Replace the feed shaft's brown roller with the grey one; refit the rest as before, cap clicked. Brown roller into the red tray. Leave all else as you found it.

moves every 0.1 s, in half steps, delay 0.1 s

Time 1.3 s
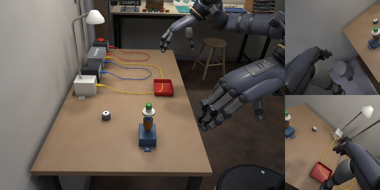C535 R538582452500600500400500493096t515488623i521606624m504606625r487607622l472604602e595571518 L546568331500600500600500507096t515512623i521394624m504394625r487393622l472396602e615568285

hold
B505500500
B518500500
B534500500
B546500500
B551500500
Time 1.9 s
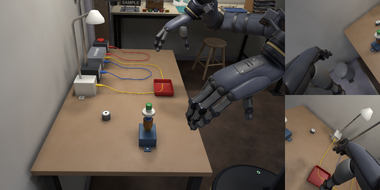C535 R526582452500600500400500493096t515488623i521606624m504606625r487607622l472604602e583571517 L535568330500600500600500507096t515512623i521394624m504394625r487393622l472396602e603568284

B550500500
B541500500
B526500500
hold
hold
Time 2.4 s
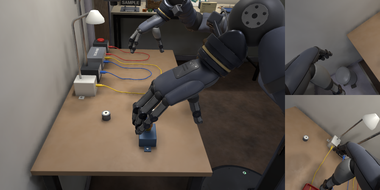C535 R506583450501600500400501493096t515488623i521606624m504606625r487607622l472604602e565571516 L515569329501600500600499507096t515512623i521394624m504394625r487393622l472396602e585568283

hold
hold
hold
hold
hold
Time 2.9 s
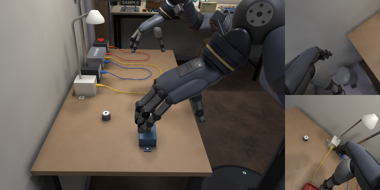C535 R507582450500600500400500493096t515488623i521606624m504606625r487607622l472604602e566571516 L516569329500600500600500507096t515512623i521394624m504394625r487393622l472396602e585568283

hold
hold
Li499500500m500510500r500504501
Li497500500m500534493r500524499l501512505
Li495500500m501555471r501558481l505543504
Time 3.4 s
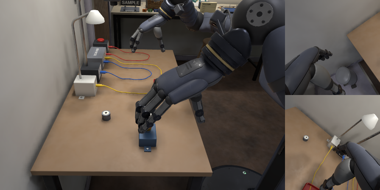C535 R508582450500600500400500493096t515488623i521606624m504606625r487607622l472604602e566571516 L516568329500600500600500507092t515512623i519394624m504417622r487409622l472403606e585568283

Li495500500m502550457r502560455l507563481
Lm502528461r502539451l505551456
Lr502512466l503524457
Lm501503492r501501488
Lm500500494l500499491
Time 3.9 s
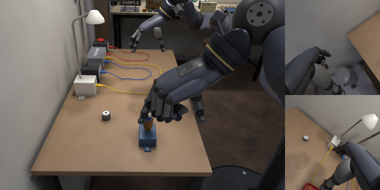C535 R508582450500600500400500493096t515488623i521606624m504606625r487607622l472604602e566571516 L516568329500600500600500507072t515512623i515395624m506457579r490460571l479462564e585568283

Lm500500496r500500498l500499497
Lr500500496l500499497
hold
hold
hold
Ri501500500r500487501l500497502
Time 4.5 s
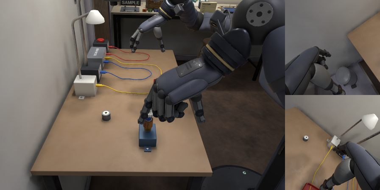C535 R508582450500600500400500493096t515488623i521606624m504606625r487606622l472604602e566571516 L516568329500600500600500507072t515512623i515395624m506457575r490460567l478461559e585568283

Ri502500500m501500500r500460494l502476507
Rm502500500r502439468l506444494
Ri502500500m502500500r503448451l507439465
Rr502474452l505461454
Rr501495473l502489464
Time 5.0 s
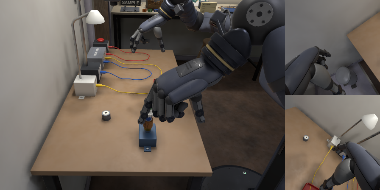C535 R508582450500600500400500493096t515488623i524605624m506606625r490540572l479538569e566571516 L516568329500600500600500507072t515512623i515395624m506457575r490460567l478461559e585568283

Rl500500487
Rr500500498l501500497
Rr500500499l501500498
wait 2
R509504484500494500500t500505501i500491501m500494500l500501498 L497506520500502500500t500495502i500511502
R517510467500486500500t500512501i500485501m500488500l500501499 L494512545500506500500t500488502i500517502
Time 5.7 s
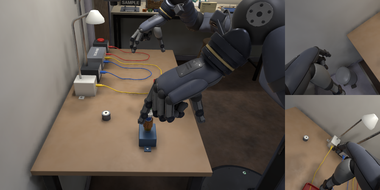C535 R509583448500600500401500490096t515490624i524600625m506603625r490540566l479539560e565571516 L516569332500600500600500506066t515510624i515401625m506457575r490460567l478461559e585568284

R524514456500476500500i500486500m500488500 L490522575500512500500t500489501i500516501
R525514454500470500500t500513500i500489500m500488500 L488526595500518500500t500488500i500511500
R524514452500468500500t500513500i500490500m500488500 L486528606500522500500t500491500i500511500
R523514455500468500500t500512500i500494500m500488500 L486528606500524500500t500489500i500512500
R524514456500466500500t500506500i500495500m500495500 L487530604500524500500t500488500i500511500
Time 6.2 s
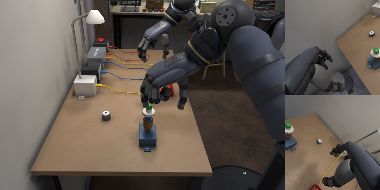C535 R515587436500600500407500463058t515510624i524583625m506584625r490540566l479539560e564574513 L513576357500600500599500488038t515492625i515422626m506457575r490460567l478461559e573571295

R524516456500466500500t500501500i500499500 L487530604501526502500t500490500i500505500
R525520454498468501500t500504500i500496500m500498500r500500499l500500499 L487532604501526502500t500490500i500505500
R523522455498470501500t500502500i500499500r501500500l500500499 L487536599500524500500t500495500i500501500
R518524465499478498500t500505500i500497500m500497500r500500499 L489546588500520500500t500498499i500507499m500500499r500500499e475516546
R511522479499486498500t500499500i500501500m500499500r500500501l500500501 L491552570500516500500t500499500i500502500m500499500
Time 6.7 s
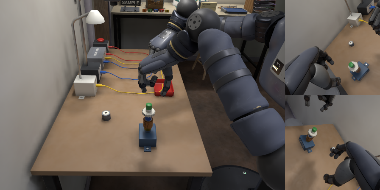C535 R521592426500600500419500442052t515513624i524580625m506581625r490540566l479539559e562577510 L509585381500600500595500469025t515481625i515427625m506457574r490460567l478461559e564576310

R505514490t500499500l500500501 L494548541501510502500t500497499i500503499m500500499
L498538518503506501500t501491499i501507499m500500498r500499498l501500498
L500522506t500499500i500501500m500500501r500499500l501500500
Lt500496500i500504500m499500500r500500499
Lt499502501i499495501m500500502r500500501l500500501
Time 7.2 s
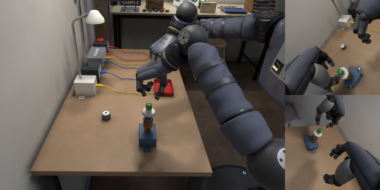C535 R521593424500600500420500440053t515513624i524581625m506581625r490540566l478539560e562579510 L509593387500600500593500463018t516477624i516432625m506457574r490460565l479461559e563580312

R501500502
hold
hold
L499514498
L497528497
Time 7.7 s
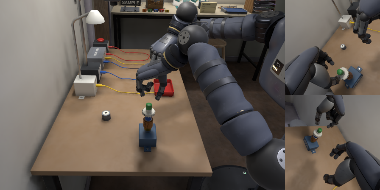C535 R521593425500600500420500440053t515513624i524581625m506581625r490540566l478539560e562579510 L508595387500600500593500463021t515478625i515429626m506457575r490460566l479461559e564581312

L499538498
L499540498t500494500i500505500
L500534500t500493500i500506500
L500522500i500506500
Lt500494500i500506500
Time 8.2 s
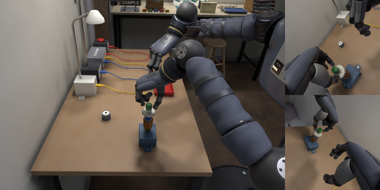C535 R521593425500600500420500440053t515513624i524581625m506581625r490540566l478539560e562579510 L508603387500600500593500463012t515472625i515434626m506457575r490460566l479461559e566585311

Lt500495500i500506500
Lt500495500i501506500
L500500500
Lt501486495i502515495m500500498r500500499l500500499
Lt503473489i505527488m500500497r500500497l500500497
Lt504463482i507536480m500500497
Lm500500497r500500497l501499497
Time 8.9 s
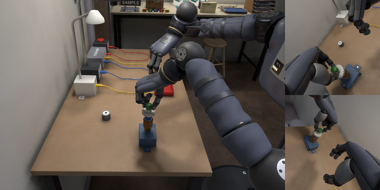C535 R521593425500600500420500440053t515513624i524581625m506581625r490540566l478539560e562579510 L508604387500600500593500464004t515467624i516440625m507456572r490460563l479461556e566586311

Lt505463482i508536481m500500497r500500497l501499498
Lm500500497l501499498
L502496499m500500497r500500497l500500498
L502494499
L500492500i508536480m500500497r500500497l500500498
L500488500
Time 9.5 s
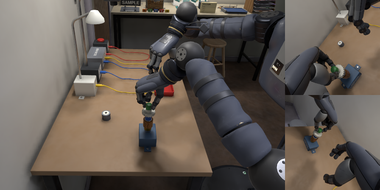C535 R521594425500600500420500440053t515513624i524581625m506581625r490540566l478539560e562579510 L508603387500600500593500464004t515467624i515440626m507456568r491460559l479460554e566586311

L502486499m500500497r499499498l500499498
L502484499498500501500
L502482499m500500497
L503486501m500499498r500499499l500499499
L500496500
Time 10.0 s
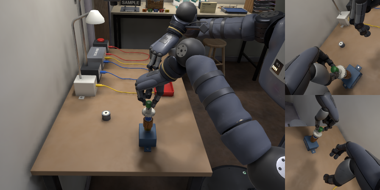C535 R521593425500600500420500440053t515513624i524581625m506581625r490540566l478539560e562578510 L508600387499600500593500463004t515467624i516440626m507456563r490459557l478459552e565584311

L497496499
L499494498r500498499
L502492499
L503492501
L501492502
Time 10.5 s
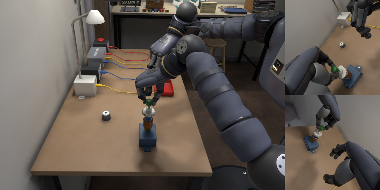C535 R521593425500600500420500440053t515513624i524581625m506581625r490540566l478539560e562579510 L508599386500600499593500464004t515467624i516440626m507455563r490457556l478458551e564583312

hold
L500498500
hold
hold
R495498483 L517500489502502499500t503469486i506531485
R487496462501500502500 L535500475502504499500t503474489i505527488
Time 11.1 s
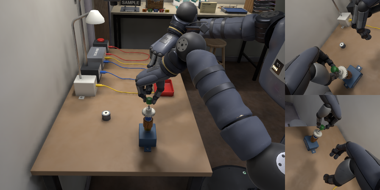C535 R521593424500600499420500440053t515513624i524581625m506581625r490540566l478539560e561579509 L509598386500600500593500463004t515467624i516440626m507455563r490457556l478458551e565583311

R479492435 L556500457500508500500t502477491i504524490
R472490417 L571500446500512500500t502479492i503521491
R470490407 L579510443499516498500t502481493i501520492
R470492407 L578522446499520498500t505483494i500519492e569508424
R468498407e467494410 L568546454499520498500i503518494
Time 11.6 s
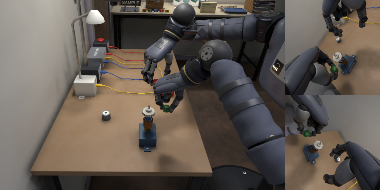C535 R514591403500600500420500440053t515513624i524581625m506581625r490540566l478539560e550576489 L527600373500600500588500452005t514467624i515439626m507455563r490457556l478458551e578585294

R470510411e475500415 L553568464502520499500t504484495
R477534430e487512440 L530588478502520499500t502484495i503517494
R484556455e499526464 L513596489499520498500
R490566480 L504598499499518498500t501485495
R497560497t500504500i500496500m500496500 L501594502500514500500
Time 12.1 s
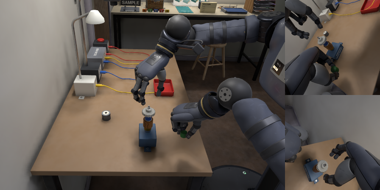C535 R508601386500600500420500440053t515513624i524581625m506581625r490540566l478539560e548580475 L535622368501600500578500437005t516467624i516440626m507455563r490457556l478458551e594593285

R501544502t500505500i500495500m500495500 L501580502500508500500i503516494
R503528501t500505500i500495500m500495500 L502562499500504500500
R500514500t500504500i500495500m500495500 L500540500501502502500
Rt500504500i500495500m500495500 L500526500t500489497i501512496
Rt500504500i500495500m500495500 L500512500t500496499i500504499
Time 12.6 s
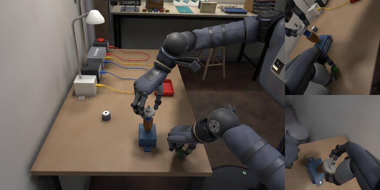C535 R508608387499600500420500440041t515518624i524574625m506574625r490540566l478539560e549583476 L535637368500600500575500434005t516467624i517440626m507455563r490457556l478458551e598598286

Rt500504500i500495500m500495500 L501504502t500501500i500499500
Rt500504500i500495500m500495500 L500502500t501502500i500498500
Rt499500500i500499500m500499500 Lt501503500i500496500
R501500502t500506499i499498499m500498499r500500499l500500499 Lt501503500i500495500
R501496502t501512498i499496499m500496498r500500497l501500497 Lt499511500i499486500m500502503r500502504l500502504
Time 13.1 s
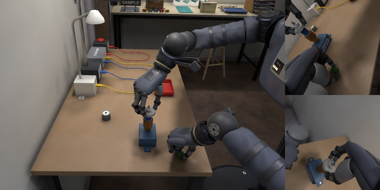C535 R508608387499600500420499440036t515520625i524570626m506570626r490540566l478539560e549583476 L535638368500600500575500434010t516471625i516438625m507455563r490457556l478458551e598598286

R500476500t501515497i499493499m500493498 Lt499513500i499485500m500502507r500501503l500501503
R500454500r500500497 L500498500t499513499i499486499m500502508r500502507l501502506
R500450500t501514497i499491498m500492497r500500497l501500497 L500484500t499508499i499492499m500500506r500501504
R500458500r500500497 L500462500t499498500i499497500m499499505r500501506l501501505
R500474500r500500497 L500438500500496500500t500490500i500506500
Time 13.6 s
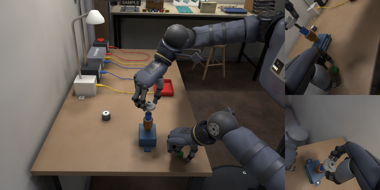C535 R508600387499600500420499440033t515522624i524570626m506570625r490540562l479539556e547578475 L535636368500600500575500434031t515485624i515421625m507457571r490459563l479461557e597597285

Rt501515497i499493498m500493498r500500497l500500498 L499422498500492500500t500495501i500503501
L495410493500486500500t500497500i500505500m500500501
Rr500501497l500500498 L493406488499482498500t500499500i500502500
L489404483499480498500t501493499i501508499m500500499r500500499l500500499
L487406477500478500500t500499500i500502500m500499500r500501500l500500501
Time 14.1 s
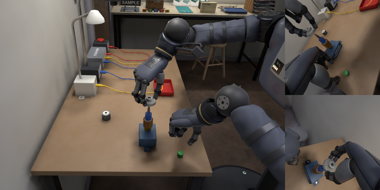C535 R508598387499600500420499440033t515522624i524569625m506569625r491540558l479539553e547577475 L534614366500600500582500443022t515478624i515426625m506457574r490459566l479461559e591589285

Rr499501499l500501499 L486416475500480500500t501494499i501507499m500500499r500500499l500500499
L486428475500484500500t500504501i500498501m500500501r500500501l500500501
L488446481500490500500
Rr500501499l500501499 L492464486
L497482493
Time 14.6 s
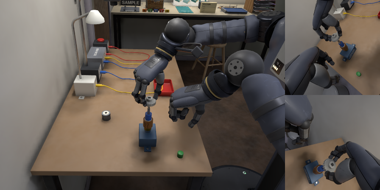C535 R508598387499600500420499440033t515522624i524569625m506569625r490541557l479540552e547577475 L531595360500600501589500455020t515477625i516428626m506457574r490460566l478461560e587582285

hold
hold
hold
R508500520 L487498516498498501500
R517500543e511512539 L473496534
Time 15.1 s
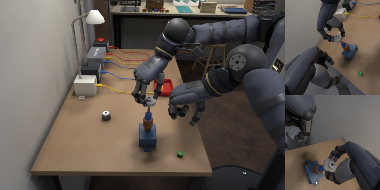C535 R509598389499600500420500440033t515522624i524569625m506569625r490542556l478541551e547577476 L529593361500600500590500456022t515478625i516427626m506457574r490459566l478461560e585581286

R526500572499500498500e518516564 L456492558e442494549
R534500592e528512582 L445490573
R539504599e536510593 L439490580
R540512596e545512592 L438498578
R536534587 L442518572
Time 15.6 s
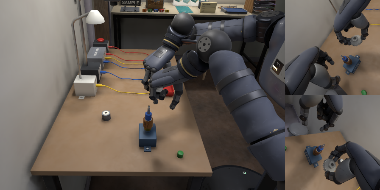C535 R518600413500600499420499440033t515522624i524569625m506569625r490542556l478541551e555581498 L513592380500600500590499456022t515478625i516427626m506457574r490459566l478461560e569580303

R528560573 L450538560
R518584547 L470556538
R509598524 L488566513
R505604507502498499500 L500568500
R502600499 L500562496t500494500i500506500
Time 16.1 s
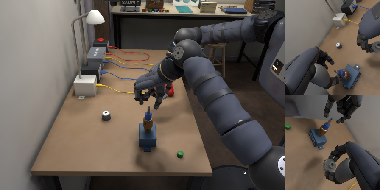C535 R522623422500600500421500439033t515522624i524569625m506569625r490542556l478541551e568590511 L508607387500600500590500456021t515478625i516427626m506457574r490459566l478461560e566586310

R500586500 L502546499t500493500
R500570500 L500532500t500493499i500507499
R501548502 Lt500494499i500507499
R502528499t501512498i500495499m500495499r500501500 L502504499t500495500
R500512500t500504500i500498500m500498500 L502500499t500501500
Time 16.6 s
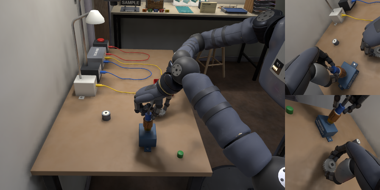C535 R522637422500600500421500439033t515522624i524570625m506570625r490542556l478541551e572597511 L508613387500600500590500456009t515470625i516436625m506456574r490459566l478461560e568590310

R500506500t500499500i500501500m500501500r500499500 Lt500499500i500501500
Rt500498500i500502500m500502500r500499500 Lt500494498i500506498m500500499r500500499l500500498
Rt500497500i500503500m500503500 Lt501487496i501511496m500500497r500500497l501500497
Rt500496500i500504500m500504500 Lt501486496i502513496
Rt500490500i500511500m500512500r500500503l500500503 L500496500t501489497i502511497m500500497r500500497l501499497
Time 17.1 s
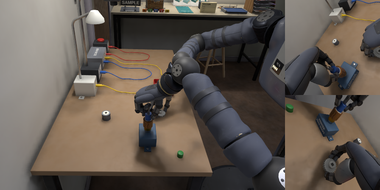C535 R522638422500600500421500439040t515518625i524573625m506573625r490542556l478541551e572597511 L508613387500600500590500456008t515469624i515438625m506456572r490460564l479461557e568590310

Rt500492500m500513500r500499503l500499503 L500478500t500491498i501508498m500500497r500500497
R500496500m500513499r500499507l501498506 L500458500m500500497l500500498
R500482500i500503500m501508499l500499504 L501442502m500500497r500500497l500500498
R500464500t500505500i500496500m500497500r500500506l501499505 L501434502t500495499i500505499m500500497l500500498
R500442500t500505500m500496501 L500442500i501505499m500500497r500499497l500499498
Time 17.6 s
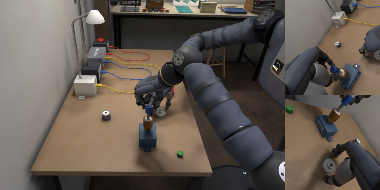C535 R522634422500600500421500439059t515511625i524582625m506587625r490540564l478539557e571596511 L508602387500600500590500456008t515470624i515437625m506456568r490460560l479460554e566585311

R500426500m500495501 L500458500m500500497
R499414503m500495500l500500501e481472497 L500480500l500499499
R498408505t500502500i500499500m500498500
R498404505t500507499i499496500m500497499r500500499l500500499
R498404507t500500499i499500500m500498500r500499500l501500500
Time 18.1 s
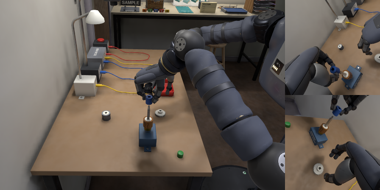C535 R521609423500600500421500439045t515518624i524576625m506580625r490541565l479539559e566587511 L508597387500600500590500456009t515470624i516437625m506456565r490459558l478459553e564582311

R498414507t500498500i500501500
R497426508r500500501l500500501
R497444508
R498464505
R501482502
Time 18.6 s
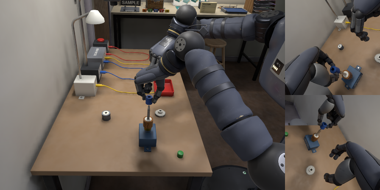C535 R521594425500600500421500439048t515515624i524578625m506579625r490540566l479539560e562578510 L508597387500600500590500456009t515470624i516437625m506456565r490459558l478459553e564582311

R500494500
hold
hold
R495498481 L512494487e508494482
R486496458 L525490471
R478492431 L540490448
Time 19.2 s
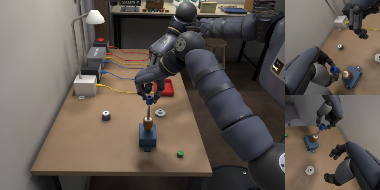C535 R519593421500600500421500439048t515515624i524578625m506578625r490540566l479539560e559578506 L510596384500600500590500456009t515470624i516437625m506456565r490459558l478459553e566581308

R472490412 L551494433501502497500
R468490403 L557494426
R468494403 L560494427500502500500t501493498i501507498r499499500
R467502405499502503500 L556494433t501491498i501508498m500499499r499499499l500500499
R470518411e478506416 L548496442t501490497i501509497
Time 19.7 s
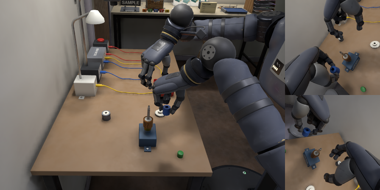C535 R512592399501600501421501439048t515515624i524578625m506578625r490540566l479539560e548575483 L524594368500600500589500455008t515470624i516437625m506456565r490458558l478459552e580582291

R479542435 L535498458499502498500t501489497i501511497m500499498r500499498l500499499
R488564464 L522498474t501493498i501507498
R496572489 L511498489t501495499i501505499m500501500r500499500
R498572501 Lt500495499r500500501l501501501
R501568502 Lm500500502
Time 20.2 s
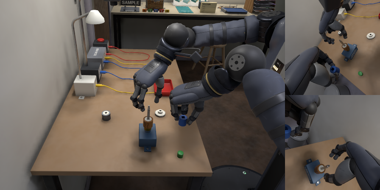C535 R508605387500600500420500440048t515515624i524578625m506578625r490540566l479539560e548582476 L530594359500600500589500454009t516470624i516437625m506455563r490457556l478458551e587581285

R500562500t500505500i500496500m500496500
R500548500t500506500i500495500m500495500
R501532502i500495500m500495500
R500514500t500505500i500495500m500495500
Rt500504500i500495500m500495500
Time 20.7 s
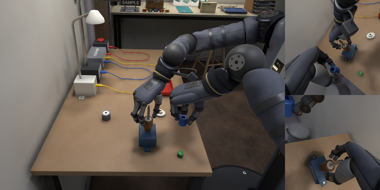C535 R508618387500600500420500440038t515520625i524573625m506573625r490540566l479539560e550587477 L530594359500600500589500454009t515470624i516437625m506455565r490458557l479459552e587581285

Rt500504500i500495500m500495500
Rt500505500i500495500m500495500
Rt500500499i500495500m500495500
Ri500497500m500495500
Rt500505499m500499499
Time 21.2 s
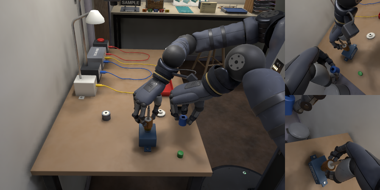C535 R508618387500600500420500440029t515522624i524566626m506566626r490540566l479539560e550587477 L530594359500600500589500454009t515470624i516437625m506455565r490458557l479459552e587581285

R503496501t501512498i499497499m500498499r500500498l500500498
R503480501t501517497i499495498m500496498r500500497l501500497e499498496
R500460500t502516497i499493498m500494498
R500442500i499492498m500493497r500500497l501501497
R500430500r500500497
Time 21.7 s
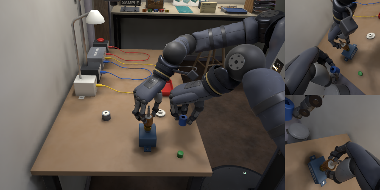C535 R508613387500600500420500440027t515526624i524567625m506567625r490540564l479539557e549584477 L530594360500600500589500454009t515470624i516437625m506455565r490458557l479459552e587581285

R500426500l500500498
R500430500r500500497l500500498
R500442500
R500460500t501515496r500500497l500501498
R500480500
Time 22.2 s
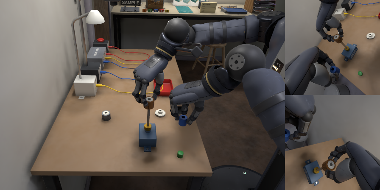C535 R508595387500600500420500440026t515525624i524567625m506566625r491540559l479540554e546575475 L530594359500600500589500454009t515470624i516437625m506455565r490458557l479459552e587581285

Rr499501498l500501498
hold
hold
R506500521r500501499l500501499
R512500547499502498500e510514537
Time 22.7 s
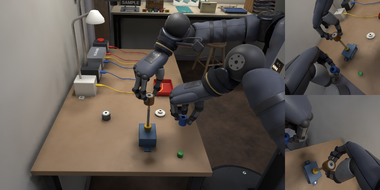C535 R508594388500600500420500440026t515526624i524567626m506567625r490541557l478541552e547575476 L530594359500600500589500454009t515470624i516437625m506455565r490458557l479459552e587581285

R519500576499506498500
R524500594500508500500i499492498r500501499
R526498604500508500500
R526500606500508500500
R526500606502510499500
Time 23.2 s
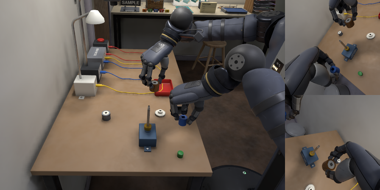C535 R514594412499600499416499445026t515526624i524567626m506567625r490542556l478542551e554578498 L530594360500600500589500454009t515470624i516437625m506455565r490458557l479459552e587581285

R526500606501512497500
R526498604499512498500
R526500604500512500500
R526500606502512499500
R526500606502512499500
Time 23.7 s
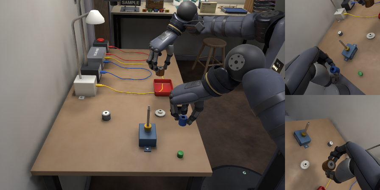C535 R522594443500600500410500456026t515526624i524567626m506567625r490542556l478542551e572576521 L530594360500600500589500454009t515470624i516437625m506455565r490458557l479459552e587581285

R526502604500512500500
R527512601499512498500
R523534592501512497500
R520558578502510499500
R513582551502510499500
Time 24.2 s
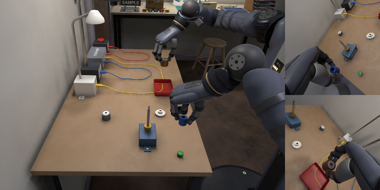C535 R527601465500600500407500464026t515526624i524567626m506567625r490542556l478542551e597570538 L530594360500600500589500454009t515470624i516437625m506455565r490458557l479459552e587581285

R506598526500510500500
R501602508500508500500
R499598503500506500500
R500584500
R502566499
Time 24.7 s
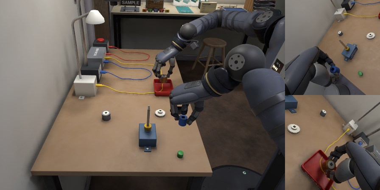C535 R528626469501600500404501471026t515526624i524567626m506567625r490542556l478542551e602574539 L530594360500600500589500454009t515470624i516437625m506455565r490458557l479459552e587581285

R502544499
R500528500t501511497i499494498m500495498r500501500
R498514501t500504499i500498499m500498499r500501500
R500506500t500499500i500501500m500501500r500499500
Rt500498500i500502500m500502500r500499500
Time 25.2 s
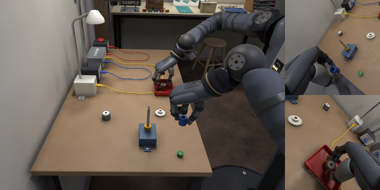C535 R528633469500600500404500471029t515524624i525568625m506568625r490542556l478542551e603576539 L530594360500600500589500454009t515470624i516437625m506455565r490458557l479459552e587581285

Rt500497500i500504500m500503500
R500500500t500496500i500505500m500504500
Rt500494500i500507500m500507500r500500503l501498502
Rt500496500r500499504l501497503
R500496500i499503500r500499508l501498506
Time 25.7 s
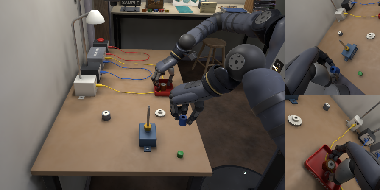C535 R528633469500600500404500471041t515518624i524575625m506574625r490541558l479540553e603576539 L530594360500600500589500454009t515470624i516437625m506455565r490458557l479459552e587581285

R500478500t500497500i499503500m500504500r500499506l500499505
R496456495
R473446476500504500500r500500502l500500502
R449450453500506500500r500500502l500500502
R430470435500506500500
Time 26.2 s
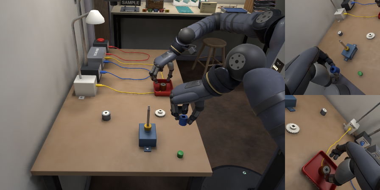C535 R523623464500600500404500473047t515516624i523578625m507578625r490540565l479539558e595579535 L531593360500600500589500454009t515470624i516437625m506455565r490458557l479459552e587581285

R420490426500508500500
R419504424500510500500
R419506424501512502500
R419508424501512502500
R419508424501512502500
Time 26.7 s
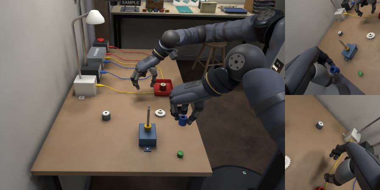C535 R499623442501600500402501483048t515515624i523578625m507578625r490540566l478539559e571590514 L530594360500600500589500454009t515470624i516437625m506455565r490458557l479459552e587581285

R420508426500510500500
R420508426500510500500
R420508426501510502500
R420508426499510503500
R423508429499508503500
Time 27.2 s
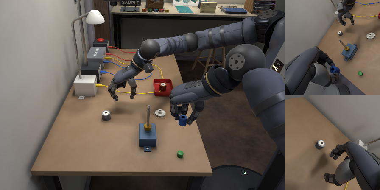C535 R478625422501600500400501491048t515515624i523578625m507578625r490540566l478539559e555590489 L530594359500600500589500454009t515470624i516437625m506455565r490458557l479459552e587581285

R428508438501508502500
R446506455
R465504471
R482502488499502503500
hold
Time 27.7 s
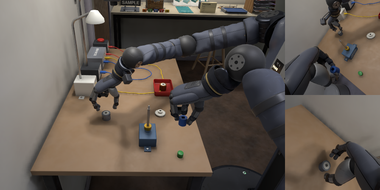C535 R468626413501600500400501495048t515515624i523578625m507578625r490540566l478539559e549586472 L530594359500600500589500454009t515470624i516437625m506455565r490458557l479459552e587581285

hold
hold
R501522502e506518498
R499540503501500502500t500505500i500496500m500496500
R501544502i500495500m500495500
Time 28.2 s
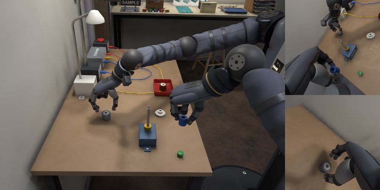C535 R468632413500600500400500495044t515517624i523576625m506576625r490540566l478539559e550589471 L530594359500600500589500454009t515470624i516437625m506455565r490458557l479459552e587581285

R500532500t500505500
R502518499t500504500i500495500m500495500
R500504500t500504500i500495500m500496500
Rt500504500i500495500m500496500
Rt500504500i500495500m500496500
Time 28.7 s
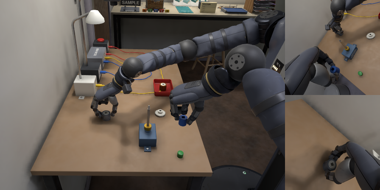C535 R468635413500600500400500495031t515523624i524569625m506569625r490540566l478539559e551591471 L530594359500600500589500454009t515470624i516437625m506455565r490458557l479459552e587581285

R500500500t500504500i500495500m500496500
R500500500t500499500i501500500m500495500
Rt501502500i500499500m499500500
R500496500t501508498i499497499m500498499r500500499l501500499
R500476500500498500500t501515497i499494499m500497499r500500497l501500497
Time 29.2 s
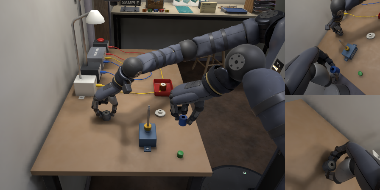C535 R468635413500600500400500495029t515523625i524568626m506568625r490540566l479539559e551591471 L530594359500600500589500454009t515470624i516437625m506455565r490458557l479459552e587581285

R500450500500494500500t501512497
R500418500500486500500i499493499m500495499r500500497
R502396499500480500500t501510498i499493498m500494498r500500497l501500497
R504386499500474500500t501511498i499492498e488452513
R512390493499470498500r500500497e491456510
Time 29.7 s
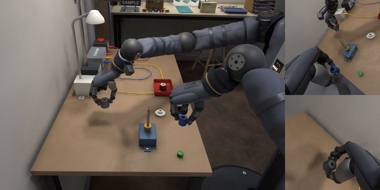C535 R468613413499600500402499481027t515525624i524567626m507567625r491540561l480539555e548581474 L530594360500600500589500454009t515470624i516437625m506455565r490458557l479459552e587581285

R532400479499468498500t501513497r499500497l500500498e493462509
R555416464500466500500e495472510
R575448451500464500500r500501497l500501498e500492511
R587474442500466500500t502514497m499494498r500501498e503506507
R594492438499468498500t502515497i499492498l500501499e503512501
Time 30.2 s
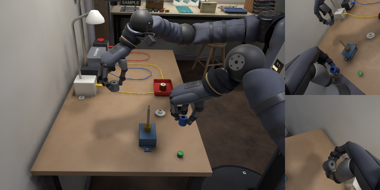C535 R483595403499600500413499452027t514525624i524567626m506567625r490541557l479540552e547576477 L530594359500600500589500454009t515470624i516437625m506455565r490458557l479459552e587581285

R596498437499470498500r500501499l500501499e502514495
R593502440499474498500e503518490
R582502446500478500500
R561500459500486500500r499501499l500501500 L500500500
R541500473499492498500
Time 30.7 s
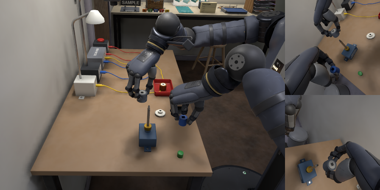C535 R506595388499600500425499434027t514525625i524567626m506567625r490542556l478541551e547579475 L530594359500600500589500454009t515470624i516437625m506455565r490458557l479459552e587581285

R520500486499496498500
hold
R500500500
hold
hold
R501508502500506500500
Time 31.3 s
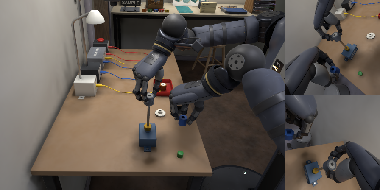C535 R508595387500600500426500433027t514525625i524567626m506567625r490542556l478542551e547580474 L530594359500600500589500454009t515470624i516437625m506455565r490458557l479459552e587581285

R501514502500510500500
R502518499
R502518499
R500520500
R500520500
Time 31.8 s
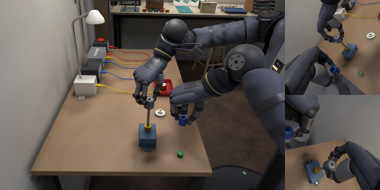C535 R508600387500600500423500436027t514525625i524567626m506567625r490542556l478542551e548582474 L530594359500600500589500454009t515470624i516437625m506455565r490458557l479459552e587581285

R500520500
R500522500
R501530502
R501540502
R500544500
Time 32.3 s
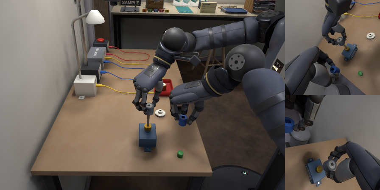C535 R508608387500600500423500436027t514525625i524567626m506567625r490542556l478542551e549586476 L530594359500600500589500454009t515470624i516437625m506455565r490458557l479459552e587581285

R500546500
R500546500e511528500
R500542500
R500530500
R501516502t502511497i499494498m500495498
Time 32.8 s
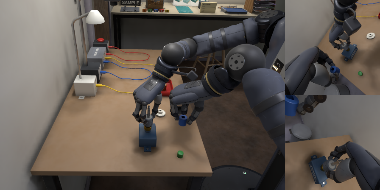C535 R508618387500600500423500436027t514525625i524567626m506567625r490542556l478542551e552592476 L530594359500600500589500454009t515470624i516437625m506455565r490458557l479459552e587581285

R501506502t501504499i500498499m500498499
R500504500t500499500i500501500m500501500
Rt500498500i500502500m500502500
Rt500497500i500503500m500504500
Rt500496500i500504500m500505500
Rt500489500i500512500m500511500r500500503l501498502
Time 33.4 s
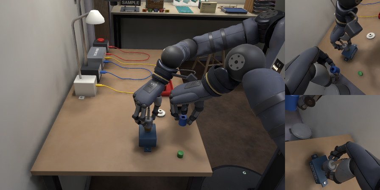C535 R508619387500600500423500436034t514522625i525570625m506571625r490542556l478542551e552592477 L530594359500600500589500454009t515470624i516437625m506455565r490458557l479459552e587581285

Rt500491500i499510500r500499504l501497503
R500494500r500500505l500499504
R500476500r500500504l500499503
R502456499r500500504
R502438499t501500500r500500502l500500502
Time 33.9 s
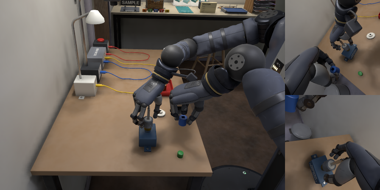C535 R508615387500600500423500436052t514513625i524580625m506580625r490542562l478539556e551590476 L530594360500600500589500454009t515470624i516437625m506455565r490458557l479459552e587581285

R500428500t501499500i500501500m500501500r500500502l501500502
R501422502r500500502e485462489
R504426511l501500502e489468494 L499500503
R517444545r500499501l500500502 L488500513
R531468580r500499501 L477500528
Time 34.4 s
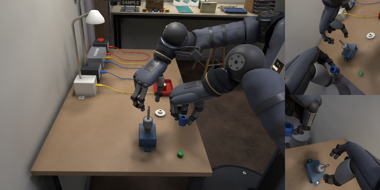C535 R510596390500600500423499436054t515512625i524581625m506581625r490541565l479539559e548581478 L529594360500600500589500454009t515470624i516437625m506455565r490458557l479459552e585581286

R537496601 L462502551
R539516605 L449504567
R539538599501500497500 L443506574
R534556588e559536586 L442506572t501495499i501507498
R527578564 L446504566t501493498i501509497
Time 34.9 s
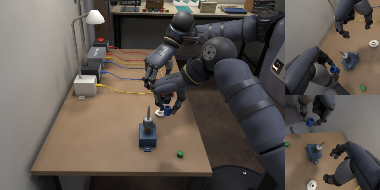C535 R519600414500600500423500436054t515512625i524581625m506581625r490541566l478539559e560586502 L518595375501600500589499454009t515470624i516437625m506455565r490458557l479459552e571582301

R519596544 L453506557501502502500t501492498i501510497m500500499r500500499l500499499
R509602522 L467506541t501490497i501511497m500500498
R503594507 L478506526t501488497i502511497r500499499
R502572499 L489504511t501492498i501507498r500499499
R501548497 Lt501495499i501505499
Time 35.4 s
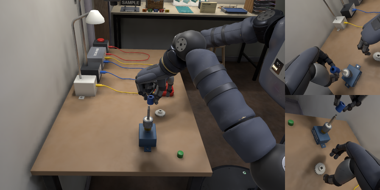C535 R522624422501600500423500436054t515512625i524581625m506581625r490541566l478539559e571596510 L508596387501600500588499453008t516470624i516438625m506455563r490457556l478458551e564582311

R500524500 L502500499t500495499i500505498m500500501r500500501l500501501
R500508500 Lm500500502r500501501
hold
hold
R499520498 L500508500500504500500
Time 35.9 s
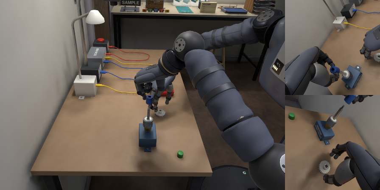C535 R522629422500600500423500436054t515512625i524581625m506581625r490541566l478539559e572597510 L508596387500600500588500453009t516470624i515437625m507455565r490458557l478459552e565582311

R499540498t500504500i500496500m500496500 L500516500500506500500
R502544499t500505500i500495500m500495500 L497520499500506500500
R500534500i500495500 L498518501
R500518500t500504500i500495500m500495500 L500518500e504504494
Rt500504500i500495500m500495500 L502520499
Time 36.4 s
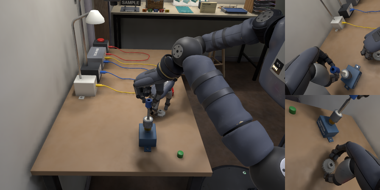C535 R522638422500600500423500436044t515517625i524575625m506576625r490541566l478539559e574600510 L508601387500600500587500450009t516470624i515437625m507455565r490458557l478459552e566584310

Rt500504500i500495500m500495500 L502520499
Rt500504500i500495500m500495500 L500522500
Rt499504500i500495500m500495500 L500526500
Rt499500500i500495500m500495500 L500530500
Rt500506499i500498499m500499499 L500532500
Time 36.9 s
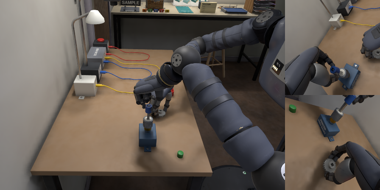C535 R522638422500600500423500436035t515520625i524570626m506570626r490541566l478539559e574601510 L508607387500600500587500450009t516470624i515437625m507455565r490458557l478459552e567587309

R500498500t501512498i499497499m500497499r500500497l501500498 L500532500
R500488500t502518496i499495498m500496498 L500522500
R500474500t502515497m500494498r500500497l501501497 L500514500t500496499i501504499
R500464500t501515496i499491498m500492497r500500497l501501497 Lt500499500i500501500
R500458500t501514497 L500504500t500501500i500499500
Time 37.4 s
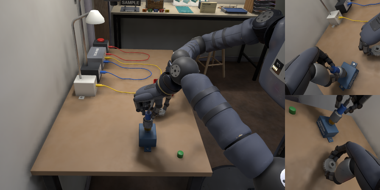C535 R522633422500600500423500436033t516522624i524570625m506570625r490541562l479540556e572599510 L508613387500600500587500450010t516471625i516437625m507455565r490458557l478459552e569590309

R500448500r500500497l500500498 Lt500502500i500498500
R500440500t501515497r500500497l500500498 Lt500503500i500497500
R500436500 Lt500504500i500495500
R500436500500502500500m500493498r500501497l500501498e482480492 Lt500508500i500492500m500500502r500501504l501502502
R499436498 Li500493501m500501508l501502503
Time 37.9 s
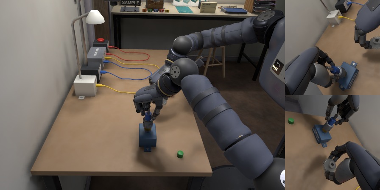C535 R522619422500600500423500436033t515522624i524569625m506570625r490541559l479540553e568593510 L508613387500600500587500450016t515475625i515433625m506455565r490458557l478459552e569590309

R500436496 L502496499i500495501m500501509l501501506
R497438493r500501499l500501499 L502478499m500499507r500500502
R494440485 L500456500t500498500i500502500m499500506r500500502l500500503
R490448474 L500438500m500500502r500500502l500500502
R486460465r500501499l500500499 L505430496m500501500r500500502
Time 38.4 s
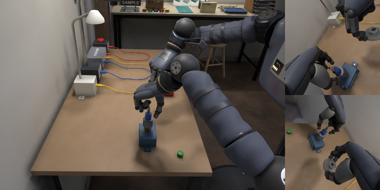C535 R521603419500600500423500437033t515522624i524569625m506570625r490542557l478542552e561586505 L508607387500600500587500450023t515479625i516427626m506456575r490459563l479461558e567586309

R483474455 L527436481500502500500r500500502
R479482446 L553452464500506500500
R479490440 L574480447500508500500r500501502
R479496440501502502500 L586510439499512498500e561508425
R477500440e477500442 L584540441499512498500e575516421
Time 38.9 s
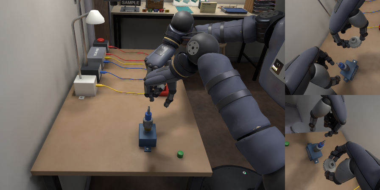C535 R515598405500600500422500437033t515522624i524569625m506570625r490543556l478542551e553583491 L522596377500600500584500445020t516478625i516429626m506457575r490460566l479461559e574583298

R477500442e480500443 L575560449500514500500
R480500448e483500446 L555584464501514497500
R481498452e486494454 L534598476501512497500
R482500460 L517602489500510500500
R486500469 L507594495500508500500
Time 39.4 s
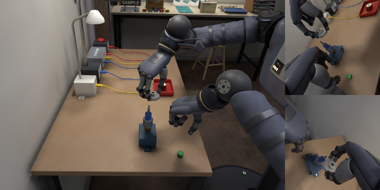C535 R510597392500600500422500437033t515522624i524569625m506570625r490543556l478542551e548582477 L535615368500600500577500437020t515478625i516429626m506457575r490460566l479461559e593591285

R491500476 L500572500500506500500
R493500481 L498548501
R496500489 L501524502500502500500
hold
hold
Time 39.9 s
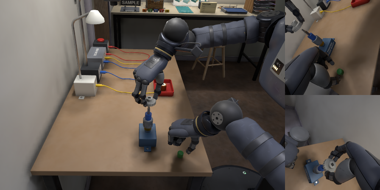C535 R508598387500600500422500437033t515522624i524569625m506570625r490543556l478542551e548581473 L535630368500600500575500434020t515478625i516429626m506457575r490460566l479461559e596595285

hold
hold
R500506500 L500520500
R500514500499502498500 L500538500t499495500i499505500
R500520500 L500542500i499506500
R500520500 L500530500t500494500i500506500
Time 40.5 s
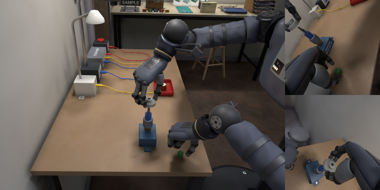C535 R508600387500600500422500438033t515522624i524569625m506570625r490543556l478542551e548582474 L535635368500600500575500434015t515475625i515432626m506457574r490460566l479461559e598597285

R500520500 L503518501t500495500i500507500
R502520499 Lt500495500i501507500
R502520499 L500500500t500495500i501507500
R500520500 Lt500495500i501507500
R500520500 Lt501495498i501506498m500500499
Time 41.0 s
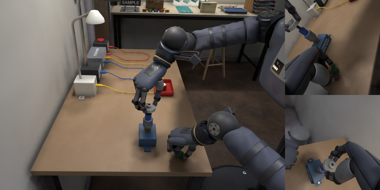C535 R508605386500600500422500438033t515522624i524569625m506570625r490543556l478542551e549585474 L535638368500600500575500434007t515470625i516439626m506457574r490460566l479461559e598598286

R500518500t501511498i499494499m500494499 Lt501489497i502511496m500500497r500500497l500500498
R500512500t500504500i500498500m500498500 Lt501485495i502515494l501500497
Rt500499500i500501500m500501500 L500498500m500500497r500500497
Rt500498500i500502500m500502500 L500484500t501484495i502515495m500500497r500500497l501499497
Rt500497500i500504500m500504500 L500466500500498500500t502484495m500500497r500500497
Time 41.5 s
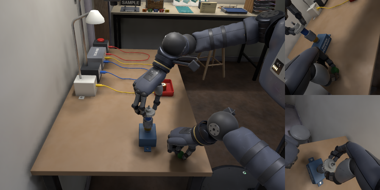C535 R508608386501600500422500438036t515520625i524571625m506571625r490543556l478542551e549586475 L535637368500600500575500434005t515469624i516441626m506456571r490460562l479461556e598598286

Rt500496500i500504500m500504500 L500452500500496500500m500500497r500500497l500500498
Rt500490500i500511500m500511500r500498504l501499504 L500444500500494500500m500500497r500500497l500500498
Rt500492500i500510500r500499504l500499503 L501434502500494500500
R500496500r500498507l501498506 L499426503500492500500i503516494m500500497r500499497l500499498
R500478500l500499503 L499422503500492500500
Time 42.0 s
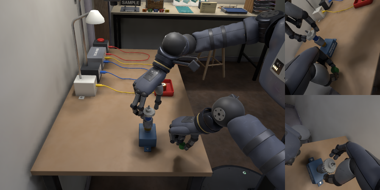C535 R508608387501600500422500438056t515511625i524582626m506582626r490542559l478540554e549586475 L535623368500600500578500437005t515468624i515440626m507456567r491460559l479460553e594593285

R501456502r500500504l500500503e493484494 L495424504499490498500m500500497l500499498
R504434509r500500502l500500502 L487428510499490498500t502485496r499499499
R509428522r500500502 L476434516498490501500
R517440555 L466442524498490501500m500499499r499499499l500499499
R530466587500502500500r500500502l501500501 L459452531500488500500
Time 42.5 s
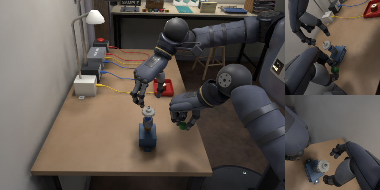C535 R509594390500600500422500438058t515510625i524583626m506583626r490541565l478539558e548579478 L531604370500600500583500444005t515469625i516441626m507456564r490459556l478459551e582587291

R534488605e529512592 L449468539500488500500
R536504608500502500500l500500501e539520594 L441480542500490500500e449484550
R533510601 L441490540500492500500e456486547
R530510589 L444496537501492502500
R524508568501502497500 L453500533501494502500
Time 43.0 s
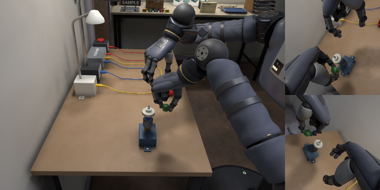C535 R519593418499600500421499439058t515510625i524583626m506583626r490541566l478539559e558582502 L516598381501600500588500453006t515469625i516441626m507455563r490458556l478458551e569583304

R516506545 L460500529500496500500
R506502521 L468500521500496500500
R502500506 L476500516
R500500500500500500500 L488500507
hold
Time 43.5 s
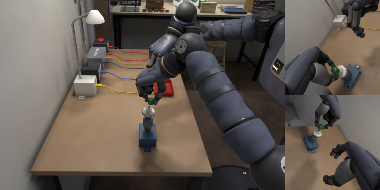C535 R521594425500600500420500440058t515510625i524583626m506583626r490541566l478539559e562582508 L508598387501600500590499455006t515469625i516441626m507455563r490458556l478458551e565582311

hold
L500508500499500503500
L498516501
L500518500t503484495i502515495r500499500
L500512500
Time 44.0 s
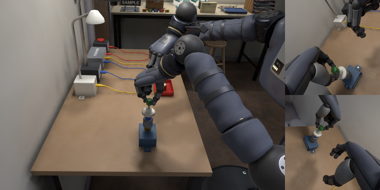C535 R521594425500600500420500440058t515510625i524583626m506583626r490541566l478539559e562582508 L508600387500600500590500455006t515469625i516441626m507455563r490458556l478458551e565584311

L500510500
L500508500
hold
hold
hold
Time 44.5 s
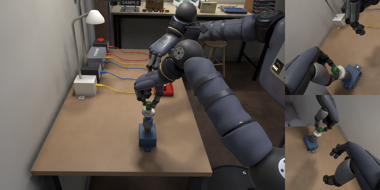C535 R521594425500600500420500440058t515510625i524583626m506583626r490541566l478539559e562582508 L508602387500600500589500455006t516468624i516440626m507455563r490457556l478458551e566585311

L503504501t501492498i501508498
L500508500t499500500i500501500
L500506500t500502500i500499500
Lt500503500i500498500
Lt501503500i500496500
Lt500505500i499492499m500500502r500501502l500501501
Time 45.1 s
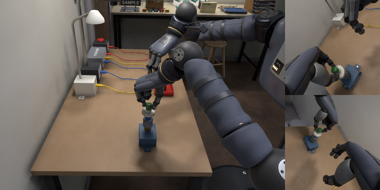C535 R521594425500600500420500440058t515510625i524583626m506583626r490541566l478539559e562582508 L508603387499600500590500455010t516471625i516438626m507455563r490457556l478458551e566585311

Lt499503500i499494499m500501505r500503503l501503503
L500496500i499497499m500501504r500502506l500501504
L502484499t499499500m500501507r500501504l500501503
L504472499t499494500i500504500m499500507r500500507l501501506
L502474499t500493500i501505500
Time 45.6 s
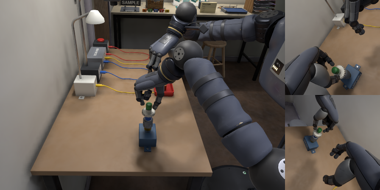C535 R521594425500600500420500440058t515510625i524583626m506583626r490541566l478539559e562582508 L508600387499600500589500455014t515473625i515432625m507457571r490460562l478460555e565584311

L498486501
L498494501t500495500i500505500m500500501
Lt500495500i500505500
Lt500495500i500505500
Lt500495500i501505500
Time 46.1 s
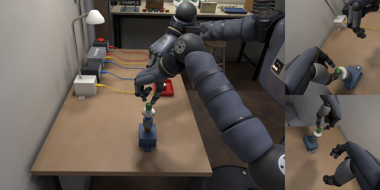C535 R521594425500600500420500440058t515510625i524583626m506583626r490541566l478539559e562582508 L508598387500600500589500455001t515464625i516440626m506457574r490460566l479461559e565583311

L500502500t500495500i501505500
L500504500t500495500i501505500
L500510500t500495500i500505500
L500514500t500497500i500504500
L500518500t500494498i500505498r500500499
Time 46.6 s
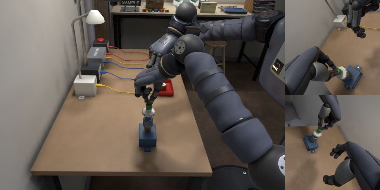C535 R521594425500600500420500440058t515510625i524583626m506583626r490541566l478539559e562582508 L508599387499600500589501455000t515459625i516446626m506457574r490460566l479461559e565583311

L500526500t501489496i502510496m500500497r500500497l500499498
L497532499t501488496i502510496l500500497
L497534499t501489497i501508497m500500497r500500497
L497534499m500500497r500499497l500499498
hold
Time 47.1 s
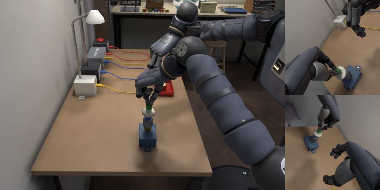C535 R522593425500600500420500440058t515510625i524583626m506583626r490541566l478539559e562582508 L508599387498600500589502455000t514459625i516447626m506456571r490460563l479461556e565584311

L496522500m500500498l500499499
L496512500
L496502500t501496499i501503499m500500501r500500501l500500501
L497494499t501507500i500493500m500500502r500500502l500500502
L500492500t501515499i499487500r500502503
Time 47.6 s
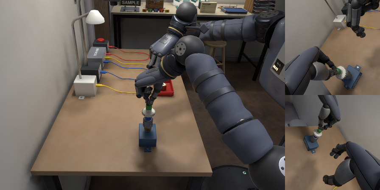C535 R521594425500600500420500440058t515510625i524583626m506583626r490541566l478539559e562582508 L508599387500600499589500455000t515459625i517446625m506456570r490459562l478460556e565584311

L502494499t500515499i498487500m500501504r500501503l500500502
Lr500500502
L502500499i499496500m500500502r500500502l500500501
L500506500m500499501r500500501
L500512500r500500501l501501501
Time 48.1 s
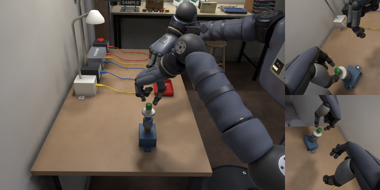C535 R521593425500600500420500440058t515510625i524583626m506583626r490541566l478539559e562582508 L508598387499600500589500455013t515473624i515433625m506457573r490460565l478460558e565583311

L500516500
L502518499t500496500i500504500l501501501
L502518499i500505500
L500516500i500505500
Lt500497500i501506500
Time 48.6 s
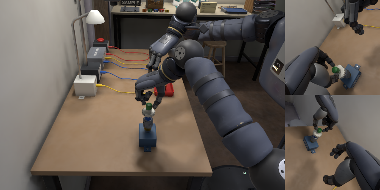C535 R521594425500600500420500440058t515510625i524583626m506583626r490541566l478539559e562582508 L508603387500600500589500455009t515470624i515436626m506456574r490460566l479461559e566586311

Lt500497501i500501500
Li500499500
Lt500498499i500505498
Lt501493497i502511497m500500498r500499498l500500498
Lt501488495i503516495m500500497r500500497
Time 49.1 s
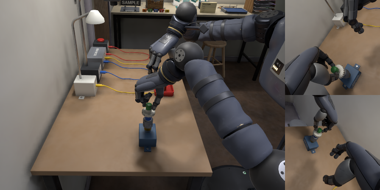C535 R521594425500600500420500440058t515510625i524583626m506583626r490541566l478539559e562582508 L508603387499600500590500455006t515468624i515438625m506456574r490460566l479461559e566586311

L500496500m500500497l501500497
L502492499t501487496m500500497r500500497
Lm500500497r500500497l501499497
L503492501m500500497r500500497
Lm500500497r500500497l500500498
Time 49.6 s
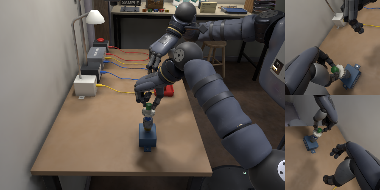C535 R520594425500600500420500440058t515510625i524583626m506583626r490541566l478539559e562582508 L508603387500600500590500455006t515468624i516439625m506456569r490460561l479460555e566586311

Lm500500497r500500497l500500498
Lt501490498i501511497m500500498
L502496499t500497499i500504499m500500501r500500501l500499500
L502498499t500501500i500499500m500500502l500500501
L502500499t500502500i500498500
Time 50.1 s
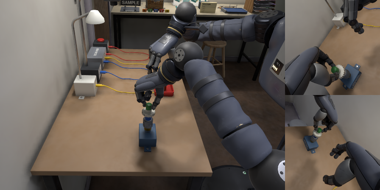C535 R521594425500600500420500440058t515510625i524583626m506583626r490541566l478539559e562582508 L508603387499600500589501455008t515470624i516438626m506456568r491460560l479460554e566586310

Lt500503500i500497500
Lt500504500i500496500
L500498500t500503500m500500502r500500502l500500502
L500478500t500510500i500489500r500500503l501501502
L505456496t500512500i499487500m500500502r500499503l501501503
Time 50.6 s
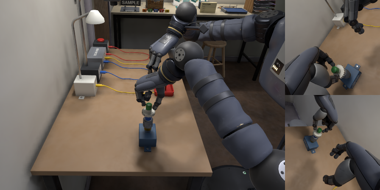C535 R521594425500600500420500440058t515510625i524583626m506583626r490541566l478539559e562582508 L508601387500600500589500455016t515475624i516432626m506456570r491460562l479460555e566585311

L520444475t500511500m500500502r500499503e502468478
L541446450m500501504r500500502l500500502
L558468428r499500502l500500502
L569492417
L568510416
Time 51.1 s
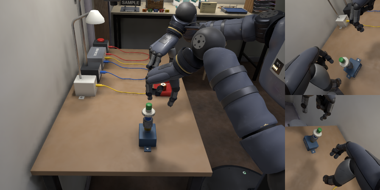C535 R521594425500600500420500440058t515510625i524583626m506583626r490541566l478539559e562582508 L519591373499600500590501455031t515485624i515421626m506457574r490460565l479461559e573581298

L563514424l500500501
L548512442
L530506462
L514504482
L504502494
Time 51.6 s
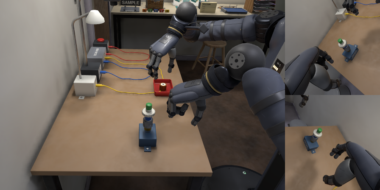C535 R521594425500600500420500440058t515510625i524583626m506583626r490541566l478539559e562582508 L530594359499600500589501455032t515486624i515421626m506457574r490460566l479461559e587582285

hold
hold
hold
hold
hold
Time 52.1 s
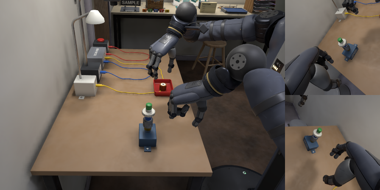C535 R521594425500600500420500440058t515510625i524583626m506583626r490541566l478539559e562582508 L530594359499600500589500455032t515486624i515421626m506457574r490460566l479461559e587582285

hold
hold
hold
hold
hold
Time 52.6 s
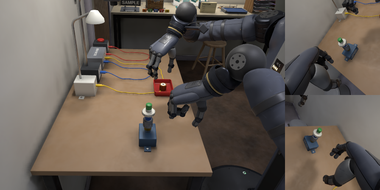C535 R521594425500600500420500440058t515510625i524583626m506583626r490541566l478539559e562582508 L530594359500600500589500455032t515486624i515421626m506457574r490460566l479461559e587582285

done
